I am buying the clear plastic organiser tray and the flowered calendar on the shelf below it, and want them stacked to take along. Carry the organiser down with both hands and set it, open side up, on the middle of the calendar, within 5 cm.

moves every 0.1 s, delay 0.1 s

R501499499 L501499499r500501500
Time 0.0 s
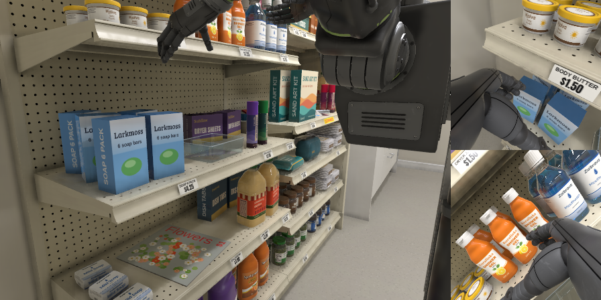C513 R538445482406514468469506595080t513490603i518589604m503590605r489590602l476588586e654452500 L480483410490572569595486528081t513510603i518411604m503411605r489410602l476412586e512447311

R501501499497500500500t500506501i500494501m500494500r500494500l500496502 L501501499501499499500t500494501i500506501m500506500r500506500l500504502
R500503500492501499500t500511501i500489501m500488500r500488500l500491504 L501503499501497496500t500489501i500511501m500512500r500512500l500509504
R499507500485503499500t500511501i500487501m500488500r500488500 L502506498502494493500t500489501i500513501m500512500r500512500
R498511501478504498500t500505500i500496500m500490500r500495500 L502508497503492489500t500495500i500504500m500506500r500505500
R499515501470506497500t500505500i500496500m500495500r500495500l501496502 L503511497505488485500t500495500i500504500m500505500r500505500l500504502
R499519501463508496500t500506500m500499500 L503514496507485481500t500494500m500502500
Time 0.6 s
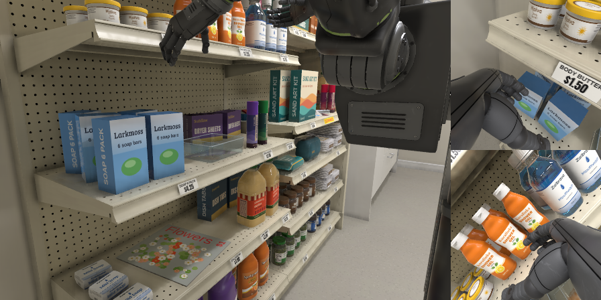C513 R537447482405510469471520594063t513501605i518577606m503577605r490578602l476579590e653451499 L481485410491571570592479533064t513499605i518423606m503422605r490422602l476421590e512446312

R499523502458510496500t501520500i500490500m500496500 L503516496508482478500t501480499i500510500m500505499
R500526502455512495500t500502500i500499500m500499500 L504517495509481476500t500497500i500501500m500501500
R501527503453513495500t500497500l500499500 L504518496510480475500t500503500m500501500
R502527503453513494500 L505519496510479474500
R503527503453514494500 L504520496511478473500
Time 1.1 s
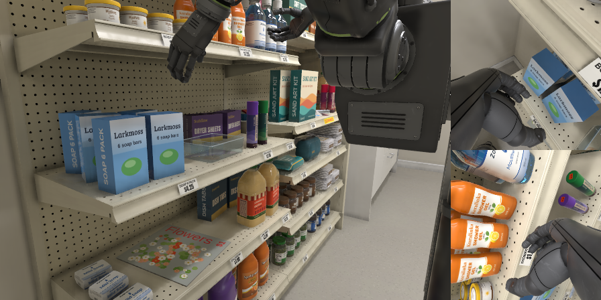C513 R536457484402500480486572568051t513509605i518573606m503573605r490575602l477576591e651449500 L482492408494564576570448549052t513491605i518427606m503426605r490425602l476423591e510448312

R504527503454514494500 L504520497511478472500
R505527502454515494500 L504520498511477471500
R506526502454515493500 L504521499512477470500
R506525503454514493500 L504521499512476469500
R506525503454514493500 L504522500512475468500
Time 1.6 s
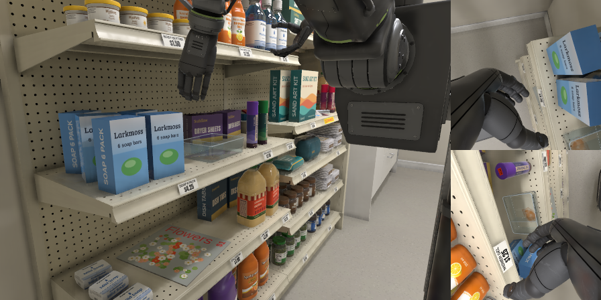C513 R538469486400502502502600507057t513505605i518574606m503574605r490575602l477576591e650453503 L483500408492553584524419554057t513495605i518426606m503426605r490425602l476423591e506453311

R506524503454514494500 L503523501512475467500
R506524503453513494500 L503524503513474466500
R506523504453513495500 L502526504513474466500
R505522504453512495500 L502527505514473465500
R504522504453511496500 L502529506514473464500
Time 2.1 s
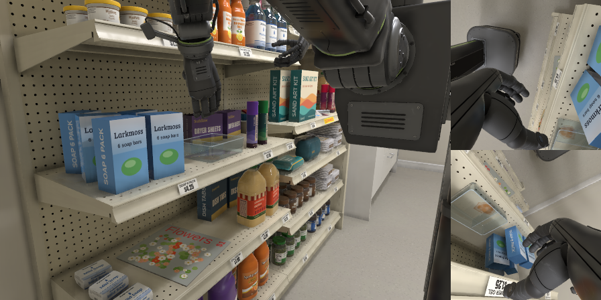C513 R540480488403518515506581441057t513505605i518574606m503574605r490575602l477576591e651464509 L484510409483543589464413535057t513495605i518426606m503426605r490425602l476423591e502465308

R503521505452510497500 L502530508514473462500
R502522505452510498500 L502533509513473462500
R501522506452510499500 L503535510513473462500e499554493
R499522506453509500500e503564499 L504538511513473462500e503559493
R497523506453509501500 L505540511514472462500
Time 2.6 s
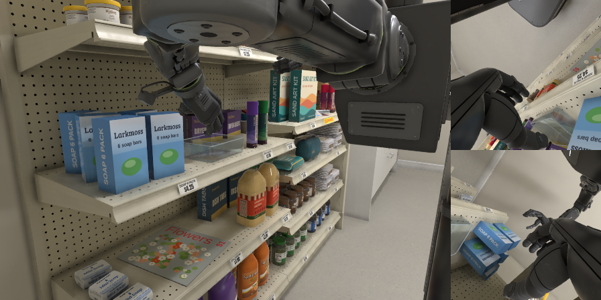C513 R541489490406533512495523403057t513505605i518574606m503574605r490575602l477576591e652488513 L484523413469539587417445495057t513495605i518426606m503426605r490425602l476424591e500484305

R495523506453510502500 L507542512513472462500
R494524506452510503500 L509545511512471463500
R492525505452511503500 L513547512512471463500
R491526504452511503500 L515548511511470464500
R489526502453511502500 L518547510510470464500
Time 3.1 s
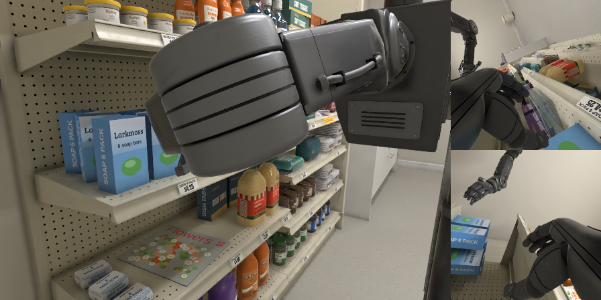C513 R538499492406535501482454413057t513505605i518574606m503574605r490575602l477576591e653513508 L486542418457544579412500452057t513495605i518426606m503426605r490425602l476424591e504506303

R487525501453511501500 L519545508510469465500
R486524501454511499500 L520542507509468465500
R485523501455511497500 L520538506509467465500
R486521500456510495500 L518532505508467465500
R486519500458509494500 L516527504509467465500
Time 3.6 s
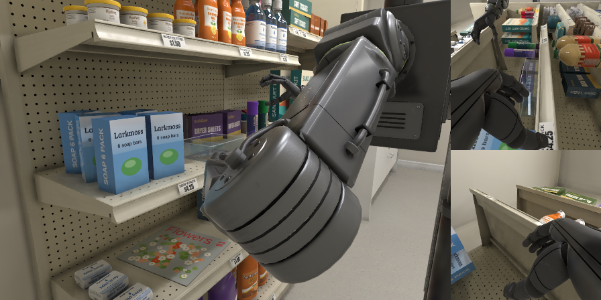C513 R532510493406532493472410466057t513505605i518574606m503574605r490575602l477576591e651533498 L493561421450558564456547424057t513495605i518426606m503426605r490425602l476424591e514526305

R486517500460508494500 L512521503509468465500
R486516501462507493500 L509517502511468464500e539536511
R487514502464506493500 L505513502512469464500e539533514
R488513503466506493500 L503511503513469465500e541532517
R489511503468505493500 L501508503514470465500
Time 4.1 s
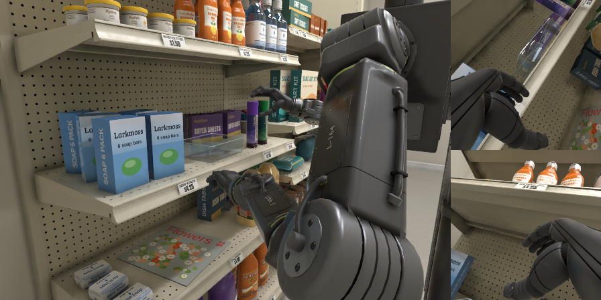C513 R526518493408534483462411525057t513505605i518574606m503574605r490575602l477576591e647541493 L498571422459575552524564427057t513495605i518426606m503426605r490425602l476424591e530542309

R489510503470505493500 L500506502515470465500
R490509504471505493500 L499505502517470466500
R490509505472506494500e488505502 L498504502518470466500
R491508505472506494500e488506501 L497504503519470466500
R491507505473506495500e486508499 L497503503520470467500
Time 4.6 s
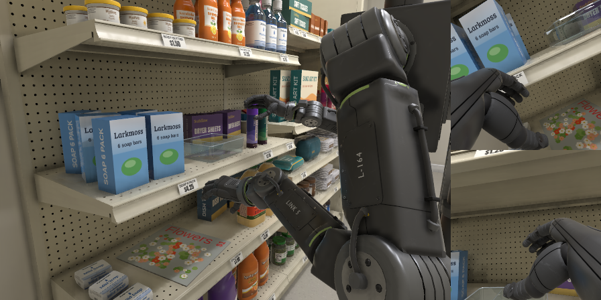C513 R521523495409534474458436564057t513505605i518574606m503574605r490575602l477576591e642544493 L498574424476579556580549465057t513495605i518426606m503426605r490425602l476424591e549554318

R492507505474506495500e486510497 L497503503520470467500
R492506506476507496500e485511496 L497502503521470467500e535514537
R493506506477507496500e484511495 L498502503521471468500e520511531
R493505506478507496500 L499502503521472469500e505508523
R494504505479507497500 L499502503519474472500e494507516
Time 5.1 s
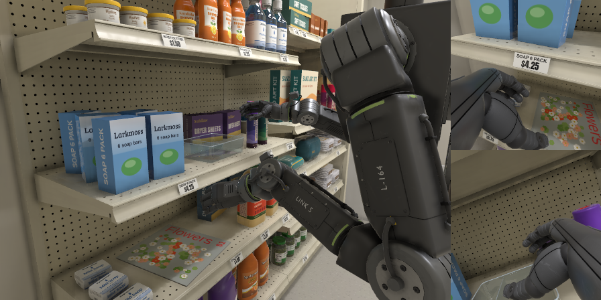C513 R518526498409529471462468587057t513505605i518574606m503574605r490575602l477576591e636548492 L497575426486569571599506514057t513495605i518426606m503426605r490425602l476424591e564561333

R494503504482506498500 L500501503517477475500e489506511
R496502503486505498500 L500501502514481480500e487504507
R497502503490504498500 L500500502511485484500e486503504
R499500502493503499500 L501500501507490490500
hold
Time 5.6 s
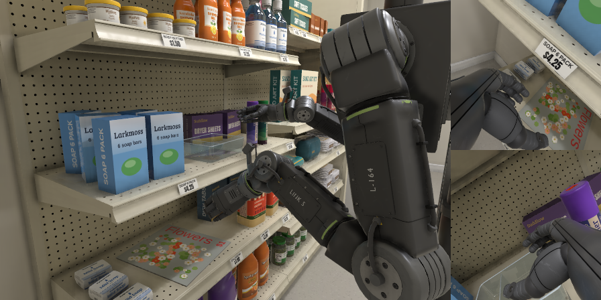C513 R515527500408525471469493595057t513505605i518574606m503574605r490575602l477576591e630552490 L497576428483556581584466541057t513495605i518426606m503426605r490425602l476424591e560563338

L501500499501499498500
hold
hold
hold
hold
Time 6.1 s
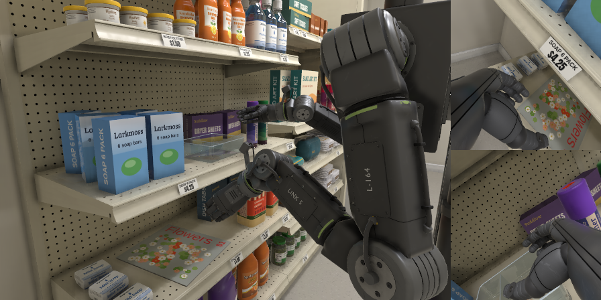C513 R515527500407524472470496595057t513505605i518574606m503574605r490575602l477576591e630552489 L497576428482554582581460543057t513495605i518426606m503426605r490425602l476424591e559563338

hold
R501499498
L501499499
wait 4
Le497499498
L500500499
Re502496497 Le498494498
hold
R501500499e504492494 Le502488498
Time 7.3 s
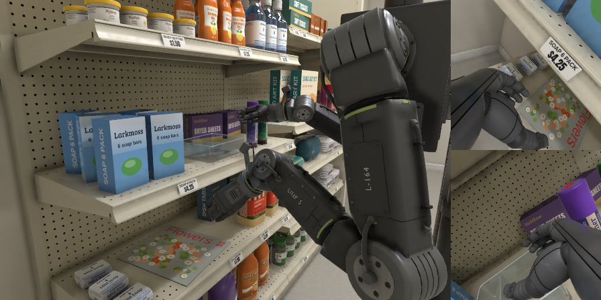C513 R515527500407524472470496595057t513505605i518574606m503574605r490575602l477576591e630552489 L497576428482554582581461543057t513495605i518426606m503426605r490425602l476424591e559563338

Re504491493 Le502486498
Re505488492 Le503483497
Re505487491 Le503482498
Re505486491 Le503481498
Re505485490 Le503479498
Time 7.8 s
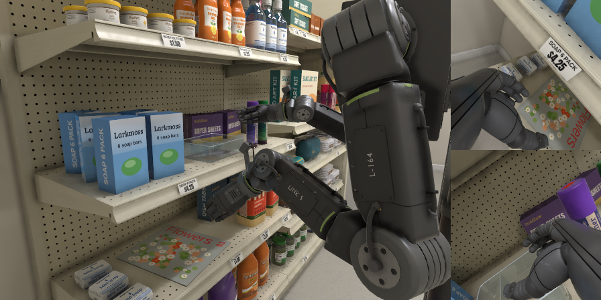C513 R515527500407524472470496595057t513505605i518574606m503574605r490575602l477576591e632548486 L497576428482554582581461543057t513495605i518426606m503426605r490425602l476424591e560557337

Re505483489 Le502478499
Re505482488 Le503476499
Re504481487 Le503475500
Re504480487 Le503474501
Re503479487 Le502474502
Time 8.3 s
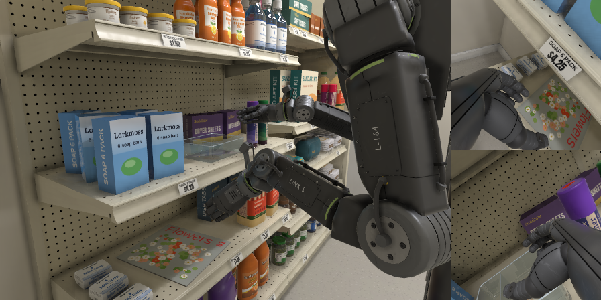C513 R515527500407524472470496595057t513505605i518574606m503574605r490575602l477576591e634541481 L497576428482554582581461543057t513495605i518426606m503426605r490425602l476424591e561547336

Re503479487 Le502474502
Re502479488 Le502474503
Re501479488 Le502475504
Re501479488 Le502475505
Re500478488 Le502475506
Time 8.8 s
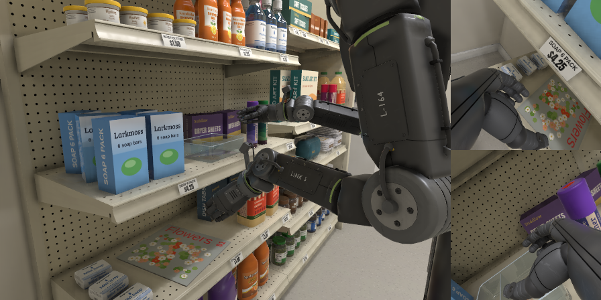C513 R515527500407524472470496595057t513505605i518574606m503574605r490575602l477576591e635532476 L497576428482554582581461543057t513495605i518426606m503426605r490425602l476424591e562537337

Re499478488 Le502475507
Re499478489 Le502475507
Re498478489 Le501476508
Re497478489 Le501476509
Re497478489 Le501476510
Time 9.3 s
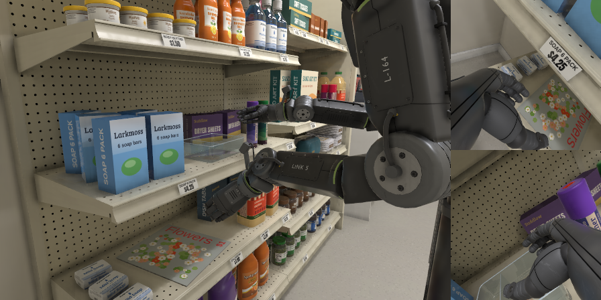C513 R515527500407524472470496595057t513505605i518574606m503574605r490575602l477576591e635523471 L497576428482554582581461543057t513495605i518426606m503426605r490425602l476424591e563526340

Re496478490 Le501476510
Re496478490 Le501476511
Re495478491 Le501476512
Re494478491 Le501476513
Re494478491 Le501476514
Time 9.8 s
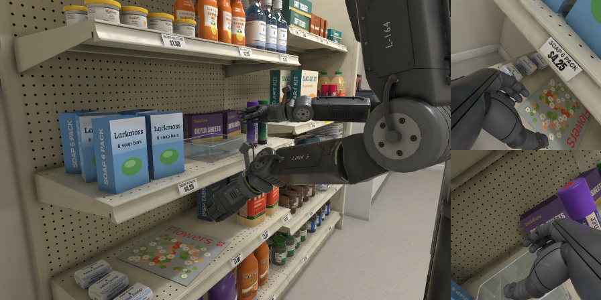C513 R515527500407524472470496595057t513505605i518574606m503574605r490575602l477576591e633513467 L497576428482554582581461543057t513495605i518426606m503426605r490425602l476424591e563516344

Re493478492 Le500477515
Re494481493 Le501480514
Re494484494 Le501483512
Re495487495 Le501486510
Re496489496 Le500488509
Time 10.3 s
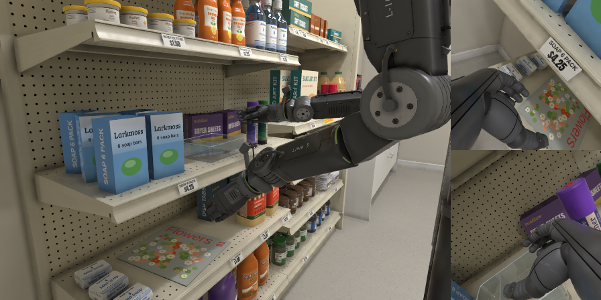C513 R515527500407524472470496595057t513505605i518574606m503574605r490575602l477576591e630505463 L497576428482554582581460543057t513495605i518426606m503426605r490425602l476424591e563507350

R500498499 L500499499
Re498493498 Le501492506
L500498499
R501498499
L501499499
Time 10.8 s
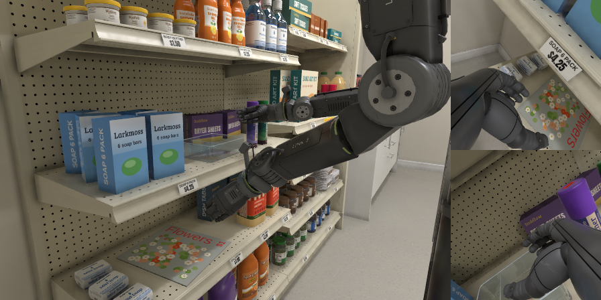C513 R515527500407524472470496595057t513505605i518574606m503574605r490575602l477576591e629501463 L497576428482554582581461543057t513495605i518426606m503426605r490425602l476424591e564503354

hold
hold
R502500498500501499500 L503495501
R505500497499502498500 L506491503
R508500494498505497500 L511483506499499500500
R512501493497507496500 L515475509
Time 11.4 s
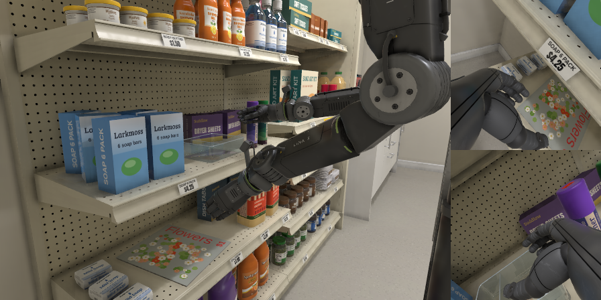C513 R515528500407525473471496596057t513505605i518574606m503574605r490575602l477576591e629501462 L498575428482554582581460543057t513495605i518426606m503426605r490425602l476424591e564503353

R515502491496509494500 L520465513499499500500
R518503490495511492500 L521457518499499500500e512496491
R518504491494514490500 L520452524498499499500e499499491
R516505493493516489500 L516449529498499499500e484502494
R512506496493516488500 L509451533497498499500e476505504
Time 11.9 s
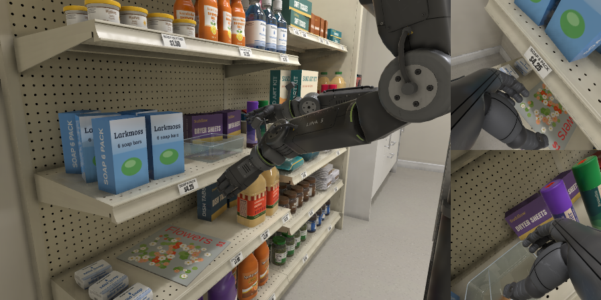C513 R522529497407533483484505599057t513505605i518574606m503574605r490575602l477576591e631502447 L505560434481556580580461546057t513495605i518426606m503426605r490425602l476424591e569501350

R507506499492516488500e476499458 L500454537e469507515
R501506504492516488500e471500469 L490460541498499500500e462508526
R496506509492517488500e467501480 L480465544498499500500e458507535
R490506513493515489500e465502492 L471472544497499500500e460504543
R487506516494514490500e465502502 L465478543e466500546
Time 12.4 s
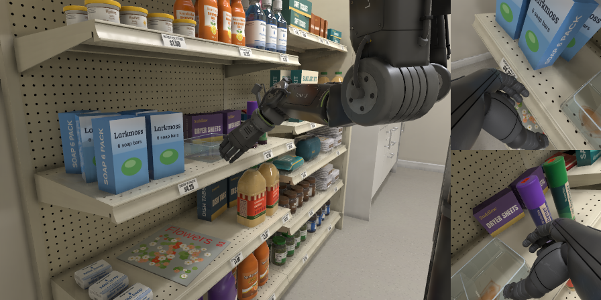C513 R525532498412548500509516598057t513505605i518574606m503574605r490575602l477576591e622502431 L504542450479559578579463549057t513495605i518426606m503426605r490425602l476424591e556504357

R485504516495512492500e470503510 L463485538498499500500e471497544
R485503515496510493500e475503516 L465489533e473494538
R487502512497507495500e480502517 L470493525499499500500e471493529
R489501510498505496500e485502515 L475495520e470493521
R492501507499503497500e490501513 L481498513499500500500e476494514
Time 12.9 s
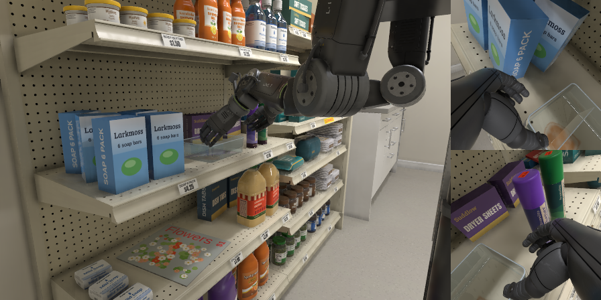C513 R519535505419558511528521594057t513505605i518574606m503574605r490575602l477576591e610503435 L490536466478562576578464552057t513495605i518426606m503426605r490425602l476424591e543503374

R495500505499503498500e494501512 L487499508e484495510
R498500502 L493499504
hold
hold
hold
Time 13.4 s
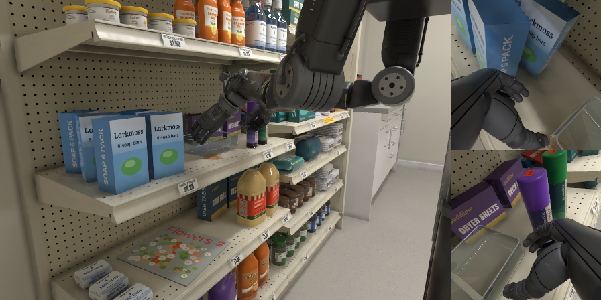C513 R516535507422561513532522592057t513505605i518574606m503574605r490575602l477576591e607503439 L484536470478562575578464552057t513495605i518426606m503426605r490425602l476424591e537501378

R501499499502498499500e504501505
R503499498503497497500e508502509 L500499500
R505499496506494494500e515502515 L501499501
R508498495508492492500e520502520 L501499502500500499500
R509498493511490490500e524501525 L501499503
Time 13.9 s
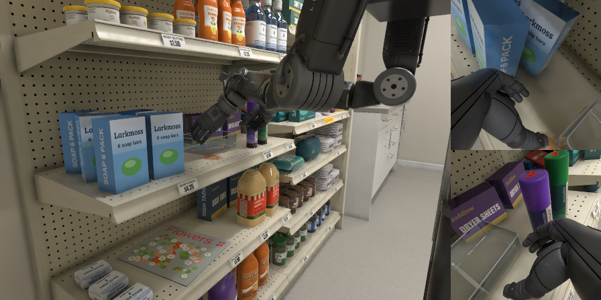C513 R517535507423563512530518594057t513505605i518574606m503574605r490575602l477576591e609504441 L484535470478562575578464552057t513495605i518426606m503426605r490425602l476424591e536501379

R510498492513488488500e525500529 L500499504501501499500
R510499492514487487500e526498535 L500499504
R510499492514487486500e525496538 L500499504
R510499492514487486500e521495533 L501500504
R509498492514486486500e516496518 L501500504501501499500
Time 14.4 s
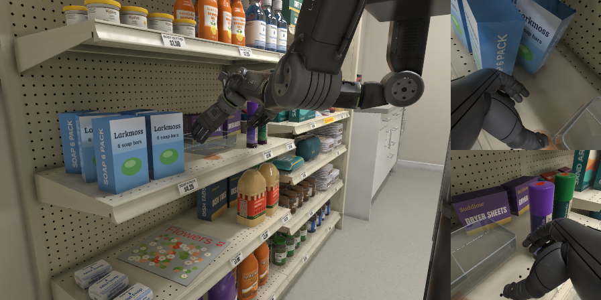C513 R521535504433573513515496599057t513505605i518574606m503574605r490575602l477576591e620504453 L484535472480562576578463551057t513495605i518426606m503426605r490425602l476424591e536501380

R508499492514486487500 L501500504
R508499492514486487500 L500499504e492497502
R507499492514487487500 L500499504e489497503
R507499493514487486500 L500499505500501499500e487496502
R506499494515487486500 L500500505
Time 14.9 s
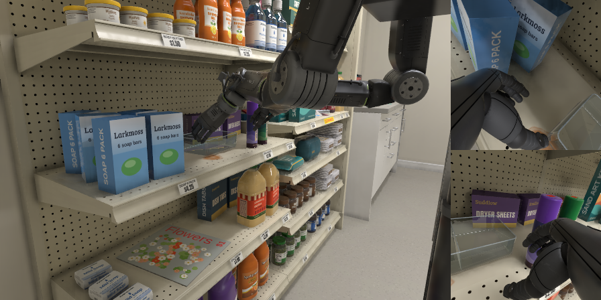C513 R525535501445582517493475597057t513505605i518574606m503574605r490575602l477576591e626502459 L484535474481561577578462550057t513495605i518426606m503426605r490425602l476424591e534500381

R505499495515486486500 L500499505501501499500
R504499495514486486500 L500499505501501499500
R503499496514486486500 L500499505
R502499496514487486500 L500499506501501499500
R501499497514487486500 L500499506
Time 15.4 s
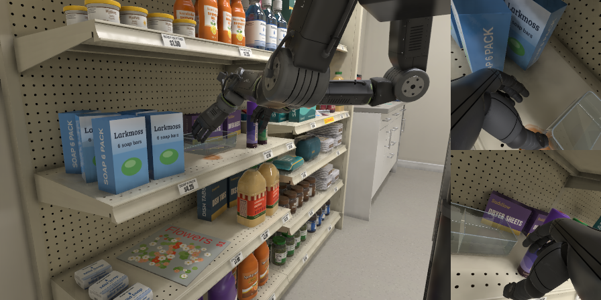C513 R527535499459587526467459585057t513505605i518574606m503574605r490575602l477576591e629500465 L484535477483561577578460549057t513495605i518426606m503426605r490425602l476424591e532499383

R499499498514487487500 L500499507501501499500e494497506
R498499500515486487500 L500499507501501499500e491496505
R495500501515486487500 L500499508501501499500e489495505
R493499503515487486500 L500499508501501499500e490495506
R489499505514487486500 L500500509501502499500
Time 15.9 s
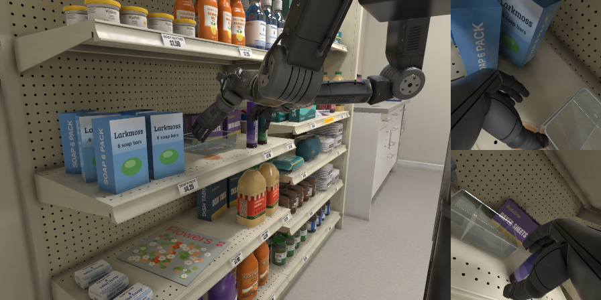C513 R527535500470587538443452567057t513505605i518574606m503574605r490575602l477576591e629499471 L484535481485560578578459547057t513495605i518426606m503426605r490425602l476424591e530497385

R485499509514487486500 L500500509
R478500514514487486500 L500499512501502498500
R470500520514487487500e470493524 L500499513e492492512
R463500525511489489500 L500499515502502498500e489491512
R460499528509491491500 L499499513e488490511
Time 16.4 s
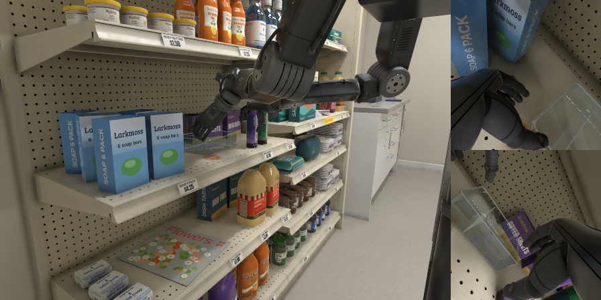C513 R520535505479583552423454544057t513505605i518574606m503574605r490575602l477576591e621497479 L484535486488560579578457545057t513495605i518426606m503426605r490425602l476424591e527495389

R462498525 L499499511501501498500e490492510
R468498521503497497500 L500499508e491492508
R477498515 L500499505501501499500e492494506
R485498510 L500499502e492495503
R492498505
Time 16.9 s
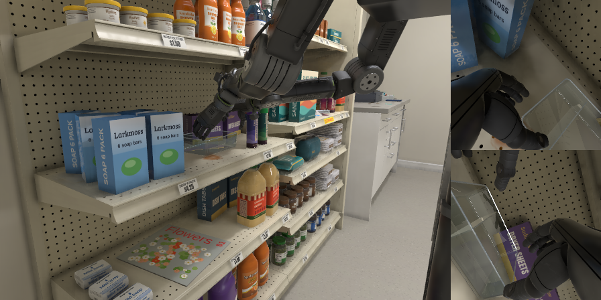C513 R505535516482580558416458533057t513505605i518574606m503574605r490575602l477576591e607494485 L483536491490559580578454543057t513495605i518426606m503426605r490425602l476424591e523492393

hold
L501499499
hold
hold
R501503500t500504500i500496500m500495500r500495500l500493501 L499503501t500496500i500504500m500505500r500505500l500507501
R502509502 L496508502e495494507
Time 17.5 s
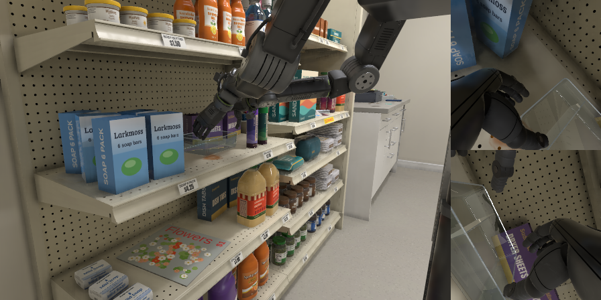C513 R503535517482580557416457533057t513505605i518574606m503574605r490575602l477576591e605494485 L483535491490558581578454543057t513495605i518426606m503426605r490425602l476424591e522491393

R504517505i500496500m500495500r500495500l500494500 L492516505t500496500i500504500m500505500r500505500e491489513
R506524507500499500500t500504500i500496500m500495500r500495500l500496500 L489523506t500496500i500504500m500505500r500505500l500504500e490485518
R506528508i500495500m500495500r500495500l500496500 L488528506t500496500i500505500m500505500r500505500e493483523
R506529508t500504500m500495500r500495500l500495500 L489528505t500496500m500505500r500505500l500503500e496482525
R505525506t500504500i500495500m500495500r500495500l500495500 L492524504t500496500i500505500m500505500r500505500l500503500e499483525
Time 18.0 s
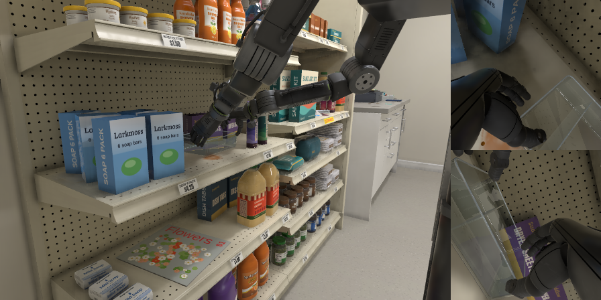C513 R504544520482580557416457532043t513510605i518567606m503566605r490566602l477566592e604494484 L479544494490558581578454543043t513489605i518433606m503434605r490434602l477433592e519487398

R504520504t500504500i500495500m500495500r500495500l500496500 L493519502t500496500i500505500m500505500r500505500l500503500e501484524
R502514501t500504500i500494500m500495500r500495500l500495500 L496513501t500496500i500506500m500505500r500505500l500503500e502486520
R502510500t500505500i500494500m500495500r500495500l500495500 L497507499t500496500i500506500m500505500r500505500l500503500
Rt500505500i500494500m500495500r500495500l500495500 L499503499t500495500i500506500m500505500r500505500l500504500
Rt500505500i500494500m500495500r500495500l500495500 Lt500495500i500506500m500505500r500505500
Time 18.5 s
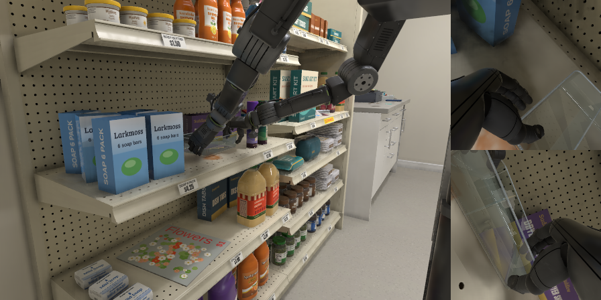C513 R505552522481580557415457532030t513516605i518559606m503558605r490559602l477559592e602495482 L477551495490558581578454542030t513484605i518441606m503442605r490441602l477437592e519481406

Rt500506500i500494500m500495500r500495500l500495500 Lt499495500i500506500m500505500r500505500l500504500
Rt500506500i500494500m500495500r500495500l500495500 Lt499495500i500506500m500505500r500505500l500505500
Rt500506500i500494500m500495500r500495500l500495500 Lt500495500i500506500m500505500r500505500l500505500
R500499499t500506500i500494500m500495500r500495500l500495500 Lt500495500i500506500m500505500r500505500l500506500
Rt500506500i500494500m500495500r500495500l500495500 Lt500494500i500501500m500505500r500505500l500506500
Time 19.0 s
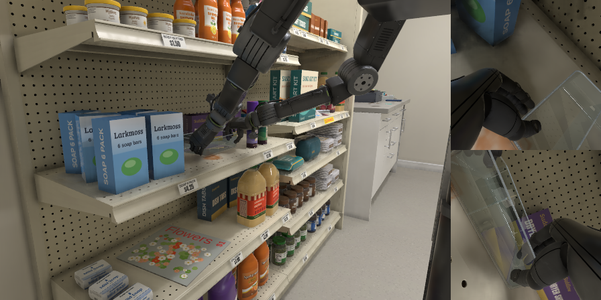C513 R506552522482580557415457532013t513524605i518550606m503551605r490551602l477551592e602495482 L477552496490558581578454543015t513476605i518449606m504449605r490449602l476444592e520481407

Rt500506500i500493500m500494500r500494500l500495500 Lt500497500m500505500r500505500l500507500
Rt499506500i500494500m500494500r500494500l500495500 Li500504499m500501499r500507500l501508500
Rt500502499i500497499m500499499r500494500l500495500 Lt501492497i500507498m500502498l501507499
Rt500509497i499493497m500500499r500494500l500495500 L500499498t501485495i500510497m500504498r500503499
Rt501515494i499491496m500499498 Lt502481493i499509496m500504498r501504498
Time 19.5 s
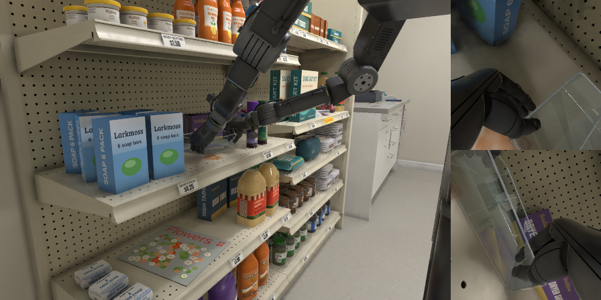C513 R505552522482580557415458532004t513528605i518545606m503544605r489543603l476544592e602495482 L477552495490559580578454543009t513474605i518453605m503452605r489455603l477455592e520481407

Rt502519493i499492497m500497499r500497498 Lt501484495i499508497r501505498
Rr501496498l502498499 Li499508497r501504498
Rm500498499r501495498 Lt500487496m500504498
Rr501496498
R500497499 L499497498501500499500
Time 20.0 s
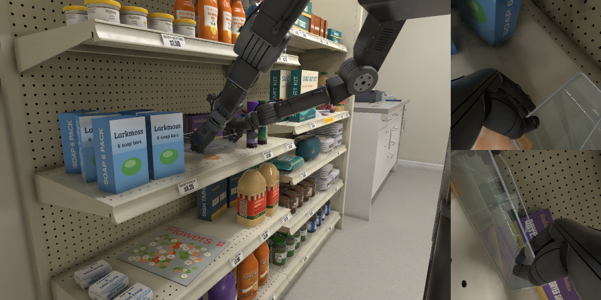C513 R506552522482580557415458532000t513530605i517543605m503543604r489541603l476542592e602495482 L477552495489559580578455543007t513472604i517453605m503452604r490455603l477456591e520481408

R499492497r501496498l501499500 L499492496
R500486491 L499487491e481506478
R502481482 L502482481e476512463
R509482470 L510483468
R520488458 L521488455
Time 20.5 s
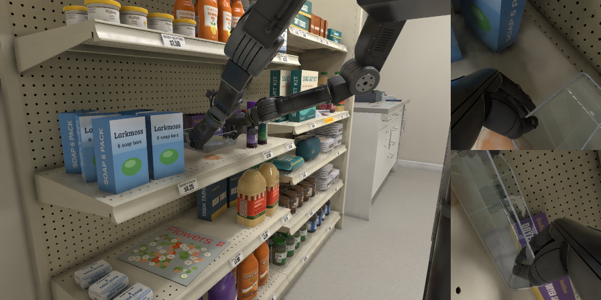C513 R506548519482580557415458532000t513530605i517543605m503543604r489541603l476542592e604495482 L477548492489559580578455544006t512471603i517454605m503452604r490455602l477456591e516483402

R530494450 L531493448
R537497446 L538497445e505526436
R540499446 L541499445e520528437
R542500446 L542500445e534529439
R543500446e536503480 L543500446e545527440
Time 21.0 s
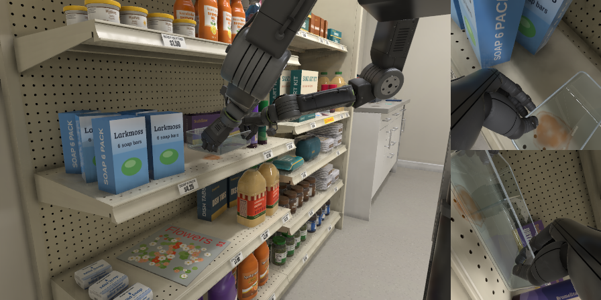C513 R519546498482580557415458532000t513530605i517542605m503543604r489541603l476542592e617499476 L490545471489559580578455544006t512471603i518453605m503452604r490455602l477456591e514493376

R543500446e536501480 L543499446e553522442
R544500447e535499480 L544499447e559517445
R544500448e534498478 L544499448t503487496e564510447
R543500450e532496478 L543500450e559503450
R541500454e529495480 L541500453
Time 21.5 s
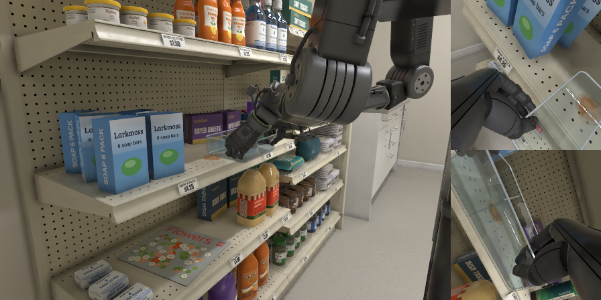C513 R537546476482580557415458532000t513530605i517543605m503543604r489541603l476542592e633499467 L508545449490559580578455544006t512471603i518453605m503452604r490455602l477456591e536502353

R536500459t500517494i500495498l502498499 L536500459e534493459
R530500466 L530499466e531491466
R523500474 L523499474e528492474
R517500481 L517499481
R511500488 L511500488
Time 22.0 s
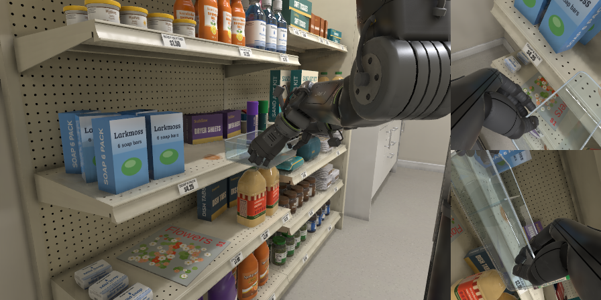C513 R550546460482580557415458532000t513530605i517543605m503543604r489541603l476541592e643497460 L522545434489559580578455544006t512471603i518453605m503452604r490455602l477456591e553500337

R506500494 L506500493
hold
hold
hold
hold
R500502500 L500501499
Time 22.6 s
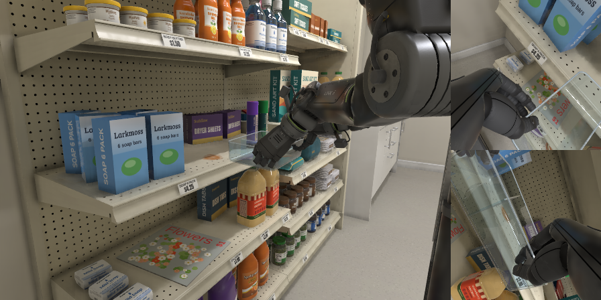C513 R552546458482580557415458532000t513530605i517543605m503543604r489541603l476541592e645496458 L524545432489559580578455544006t512471603i518453605m503453604r490455602l477456591e556499334

R500505500e500505500 L500505499e498505498
R500510500e500510500 L500509499e498510498
R500514500e501516501 L500514499t503488496m501505498r500504498e498515498
R500519500e500519501 L501518499e499519498
R500523500e500523500 L501523499e499522498
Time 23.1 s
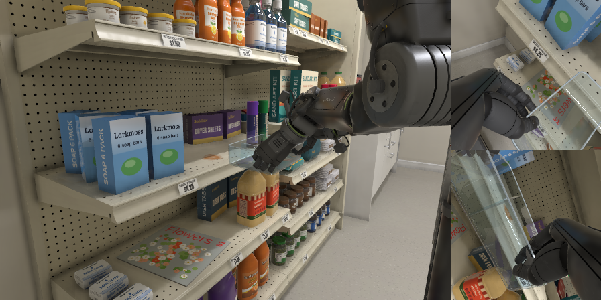C513 R552549458482580557415458532000t513530605i517543605m503543604r489541603l476541592e645499458 L524549432489559580578455544006t513471603i518453605m503453604r490455602l477456591e556502334

R501528500e500525500 L501527500e499525499
R501531500i500496498r501495497e499527499 L500531500e499526499
R500531500e499527500 L500531500e499526499
R500528500e499527500 L500528499e499526498
R500527500i500496499e499527500 L500526499e499526498
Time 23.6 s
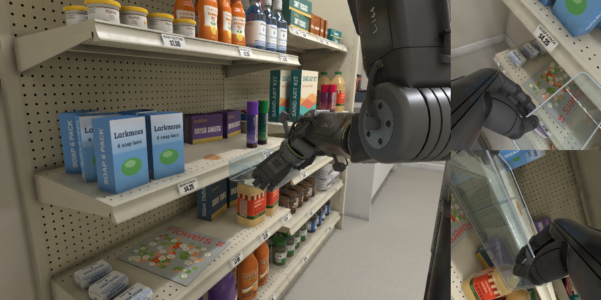C513 R552561458482580557415458532000t513530605i518543605m503543604r489541602l476541592e644510458 L524561432489559580578455544005t513471603i518454605m504453604r489455602l477456591e556512334

R500527500r501496498e500527500 L501526499e499526498
R500528500e500527500 L501526499t501489497e498526498
R500526500e500527500 L501525499e498526498
R500526500e500527500 L500525499e498526498
R500527500e500527500 L500526500e499526498
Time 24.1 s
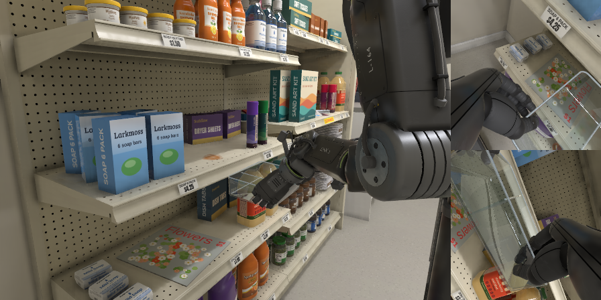C513 R552573458482580557415458532000t513530605i518543605m503543604r489541602l476541592e644521458 L524573431489559580578455544006t513472604i518454605m504453604r489455602l477456591e556523334

R500527500e500527500 L500526500e499526498
R500526500e500527501 L501525499e498526498
R500526500e500527501 L501526499e498526498
R500526500e500527500 L501526499e498526498
R500526500e500527500 L500526500e499526499
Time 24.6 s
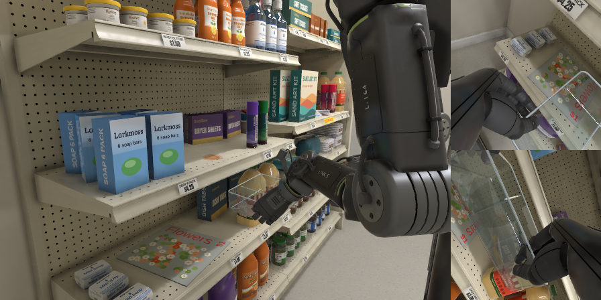C513 R552584458482580557415458532000t513530605i518543605m503543604r489541602l476541592e644532458 L524584431489559580578455544006t512472604i518454605m504453604r489455602l477456591e556535334

R500527500e500527500 L500526500e499526499
R500526500e500527500 L500526500e499526498
R500527500e500527500 L501527499e499526498
R500526500e500527500 L501526499e499526498
R500527500e500527500 L501526499e499526498
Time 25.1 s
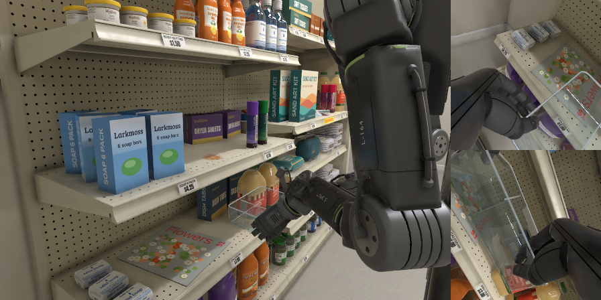C513 R552596458482580557415458532000t513530605i518543605m503543604r489541602l476541592e644544458 L524595432489559580578455544006t512472604i518454605m504453604r489455602l477456591e556546334

R500526500e500527500 L500525500e498526498
R500526500e500527500 L500526500e498526499
R500526500e500527500 L500526500e498526499
R500527500e500527500 L501526499e499526498
R500526500e500527501 L501525499e499526498
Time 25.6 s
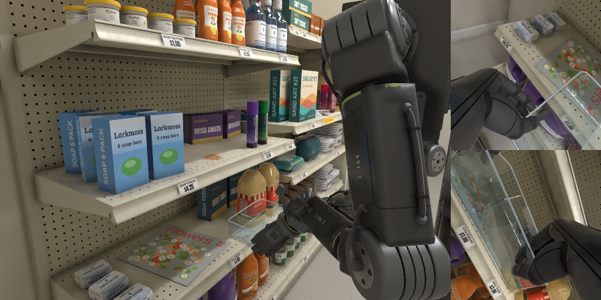C513 R552607458482580557415458532000t513530605i518543605m503543604r489541602l476541592e644555458 L524607432489559580578455544006t512472604i518454605m504453604r489455602l477456591e556557334

R500526500e500527501 L501526499e499526498
R500526500e500527501 L500526500e499526499
R500526500e500527500 L500526500e498526499
R500527500l503498499e500527500 L500526500e499526499
R500527500e500527500 L501526499e499526498
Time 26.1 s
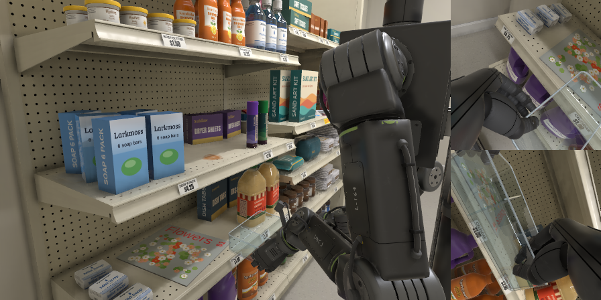C513 R553618458482580557415458532000t513530605i518543605m503543604r489541602l476541592e644567458 L524618432489559580578455544006t512472604i518454605m504453604r489455602l477456591e556569334

R500527500e500527500 L501526499e499526498
R500524500r501495497e501526500 L500523499e498526498
R500520500l502499499e502526501 L500520500e498526498
R500516501e501521501 L500515500e498521498
R500511501r501496498e501514501 L501511500t503488497r501505498e498514498
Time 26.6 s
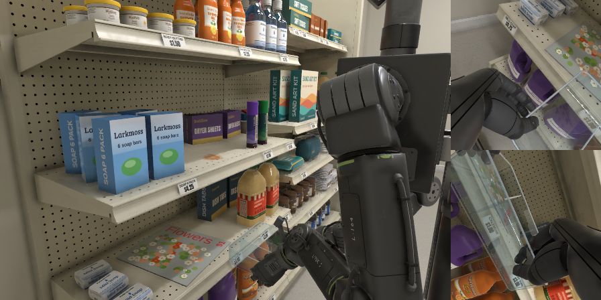C513 R553628458482580557415458532000t513530605i518543605m503543604r489541602l477541592e645578458 L524628432489559580578455544006t512472604i518454605m504453604r489455602l477456591e556580334

hold
Rl501499500
L500501499
Rm500498499
Rl502498499 L500500499
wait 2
R494500501500500500500 L494500501500501499500
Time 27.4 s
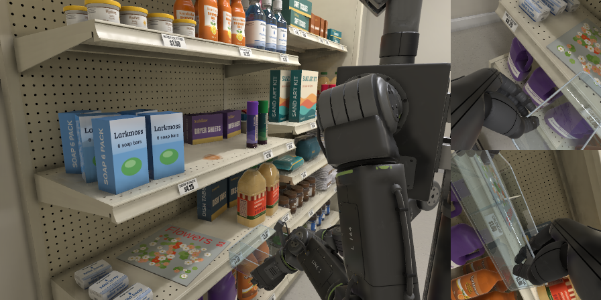C513 R553630458482580557415458532000t513530605i518543605m503543604r489541602l477541591e645581458 L524630432489559580578455544006t513472604i518454605m504453604r490456602l477456591e556584334

R486500503499500499500 L487500503499501498500
R475500506 L475500505499501497500
R464500508498500498500 L465500507499500497500
R453500511498500498500 L453500510499500497500e466504513
R444500513498500498500 L444500513499500497500e459503516
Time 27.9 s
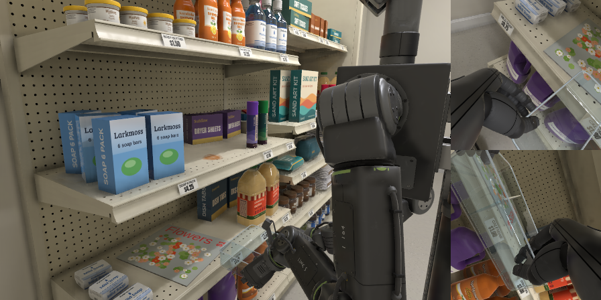C513 R544631460484581556414460533000t513530605i518543605m503543604r489541602l477541591e640584458 L515631433490561579577454545006t513472604i518454605m504453604r490456602l477456591e552585336

R438499515498500499500l501499500 L438499515499501497500
R435498517498500499500 L436499516499501497500
R436498517t501517493e442506502 L436498516
R439499518l502498499e443502504 L438498517
R442499518e446498505 L442498518
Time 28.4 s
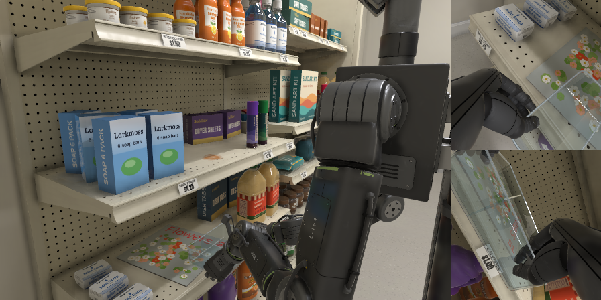C513 R518631467487583554413464534000t513531605i518543605m503543604r489541602l476542592e618589456 L489631440492563578576453545006t513472604i518454605m504453604r490456602l477456591e535586345

R446499518 L446498518
R451498519 L451498519501500499500
R456498519 L456498519e471491528
R461499519 L461499519
R465500518 L465500518
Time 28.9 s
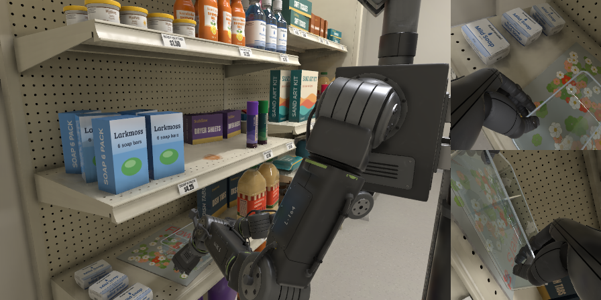C513 R496631475487583554413464534000t513531604i518543605m503543604r489541602l476541591e596587458 L467631448493562578575452545006t513472604i518454605m504453604r490456602l477456591e521583356

R469502516 L469502516t501488496m500505497r501505497
R472504514e467486508 L472503514
R477506512e470485511 L477505512
R481507511e472485512 L481506510
R486507509e477487508 L487507508
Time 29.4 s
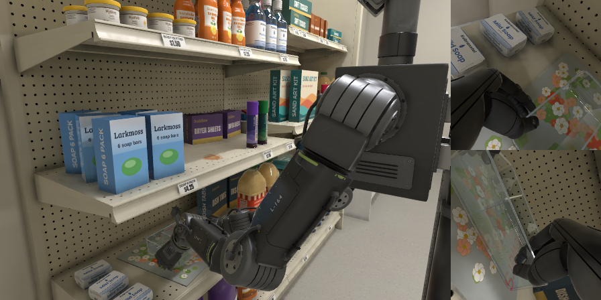C513 R483633481486583554413464534000t513531604i518543605m503543604r489541602l476541591e582581460 L454633455493562578575452545006t513472604i518454605m504453604r490455601l477456591e514579367

R490507506e482489505 L491508505t502488497r500504498
R495507504e487492503 L496507503
R498505502e491494503 L498506502
R499503501
hold
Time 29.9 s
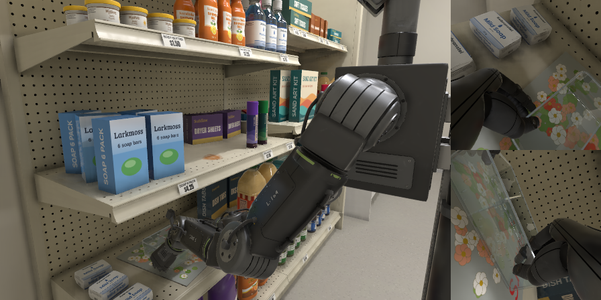C513 R479636483486583554413463534000t513531604i518543605m503543604r489541602l476541591e574577463 L450636457492562578575452545006t513472604i517454605m504454603r489456601l477456591e512577373

Rt500516494i499495498m501497498r501495497l503499500
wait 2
Rt500508497i500498499m500499499r500498499l501499499 Lt501493498i500503499m500502499r500501500
R501499500t500501500i501500500m499500500r500500501l500500499 Lt500499500i500499500m500500501r500500501
Rt500499500i500501500m500501500r500501500l499501500e499499504 Lt500501500m500499500r500499500l500499500
Rt500499500i500502500m500502500r500502500l500502500 Lt500501500i500498500m500498500r500498500l500498500
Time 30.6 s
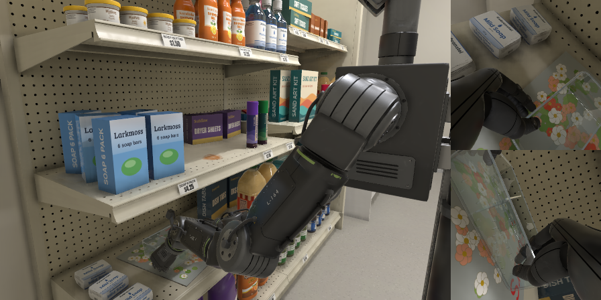C513 R479636483486583554413463534001t513529605i518543605m503543604r489542603l476542591e574577463 L450636457493562578575452545008t513474605i518453605m504453604r489456601l477456591e512577373

Rt500499499i500503500m500503500r500503500l500502500 Lt500501500i500498500m500497500r500497499l500497500
Rt500498499i500503500m500503500r500503500l500503500 Lt500502500i500497500m500496500r500497500l500496500
Rt500492500i500511500m499510501r500513500l500511500 Lt499508499i500487500m500490501r500489501l499488500
Rt500487500i500516500m500515501r500516500l501519500 Lt499515499i500483500m500485501r500484501l499480501
Rt500483500i500519500m500515501r500519500l500520501 Lt499519499i500480500m500483501r500480501l499480501
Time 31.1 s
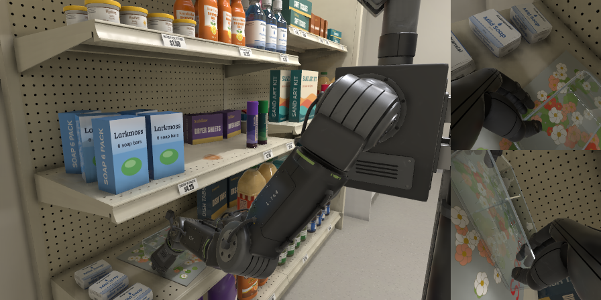C513 R479636483486583554413463534013t513524604i518551605m503550604r489550602l475549592e574576464 L450636457493562578575452545022t513480604i518446605m504446604r489448602l477447591e512577373

Rt500482500i500519500m500519501r500518500l499520500 Lt500515500i500484500m500483501r500485501l500483500
Ri500514500m500516501l501514500 Lt500507500r500487500l501490499
Rr500510499
hold
Rl501502499 Lr500498500
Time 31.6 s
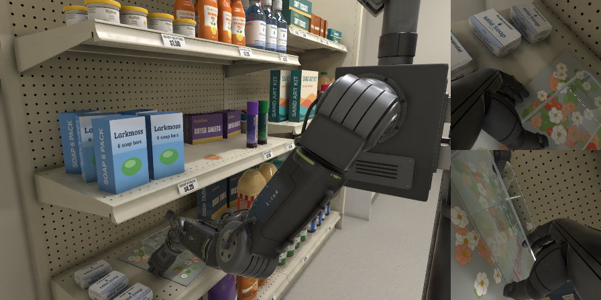C513 R479636483486583554413463534056t513505604i518573605m503573605r489572602l476574592e574576464 L450636457493562578575452545057t513496604i518426605m504427605r489427602l477426592e512577373

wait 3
L501498500
R500498500e497497504
Re497496506
R500496500 L501497499
R501495500 L502495499
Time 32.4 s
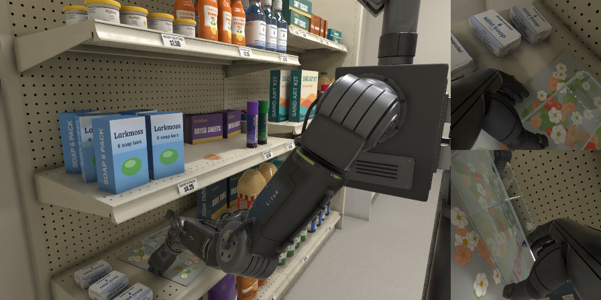C513 R479636483486583554413463534057t513504604i518574605m503574605r489574602l478573592e573576465 L450636457493562578575452545057t513496604i518426605m504426605r489425602l477426592e512577373

R500491499e499497506 L503491498
R499487498e499497507 L506487497
R498483496 L509483495
R498479494 L513479492
R501480492 L518479488
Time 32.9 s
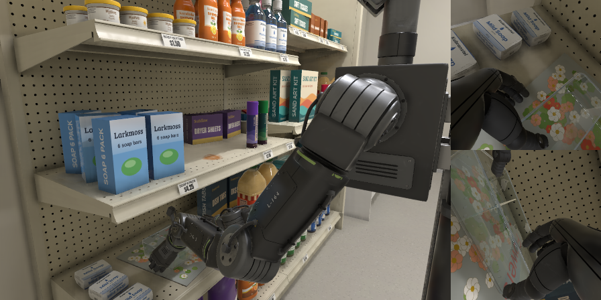C513 R478632483486583554414463534057t513504604i518574605m503574605r489574602l478573592e573575467 L452632456493562578575452545057t513496604i518426605m504426605r489425602l477426592e512578370

R506484489 L526484482e508506471
R518490483 L533489477
R530494476 L538494473
R541497470 L540497471
R549498466 L541499470e521504462
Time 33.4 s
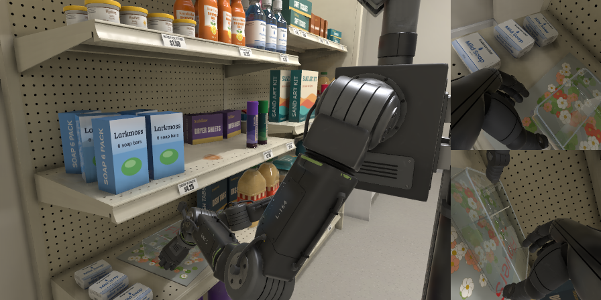C513 R482626477486583554413463534057t513504604i518574605m503574605r489574602l478573592e579578469 L462626448493562578575452545057t513496604i518426605m504426605r489425602l477426592e517581357

R552499464e543518492 L540499470e520502463
R553500463e547520481 L540500470e520500464
R550500466e549519471 L536500472
R544500471e546516468 L532500476
R536500477e536510474 L525500482
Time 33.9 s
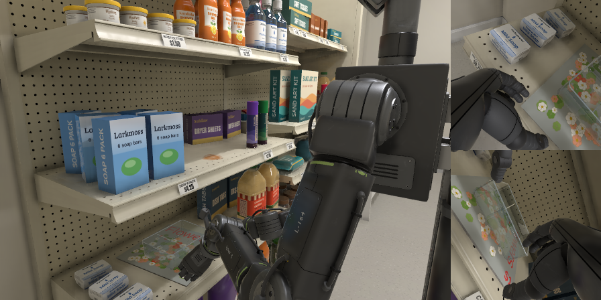C513 R503625462485583553413463534057t513504604i518574605m503574605r489574602l478573592e598586464 L479626435493562578575452545057t513496604i518426605m504426605r489425602l477426592e526582341

R526500483e526506480 L518500487
R517500489e516503487 L512500492
hold
hold
L501499499
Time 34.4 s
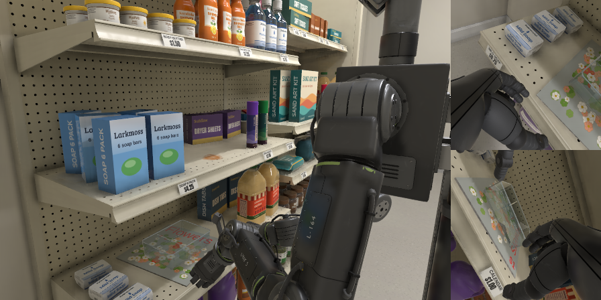C513 R514625455486583554413463534057t513504604i518574605m503574605r489574602l478573592e609589456 L486626430493562578575452545057t513496604i518426605m504426605r489425602l477426592e530581335

R501500500
hold
hold
hold
hold
R501500501
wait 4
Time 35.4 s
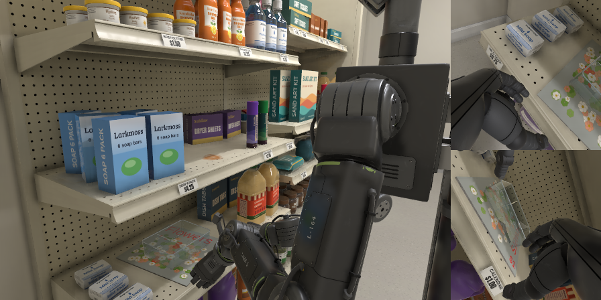C513 R514626455486583554413463534057t513504604i518574605m503574605r489574602l478573592e609589456 L486626430493562578575452545057t513496604i518426605m504426605r489425602l477426592e530581335

hold
hold
hold
hold
hold
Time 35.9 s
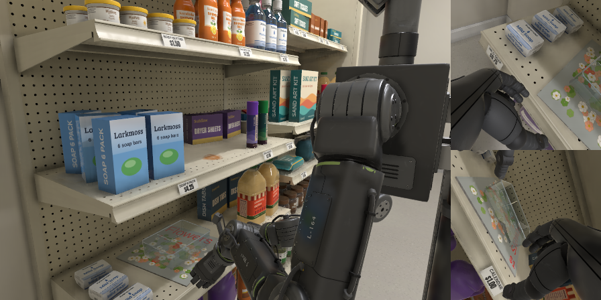C513 R514626455486583554413463534057t513504604i518574605m503574605r489574602l478573592e609589456 L486626430493562578575452545057t513496604i518426605m504426605r489425602l477426592e530581335

hold
hold
hold
hold
hold
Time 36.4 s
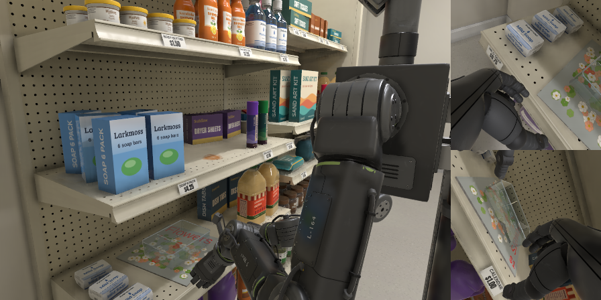C513 R514626455486583554413463534057t513504604i518574605m503574605r489574602l478573592e609589456 L486626430493562578575452545057t513496604i518426605m504426605r489425602l477426592e530581335

done
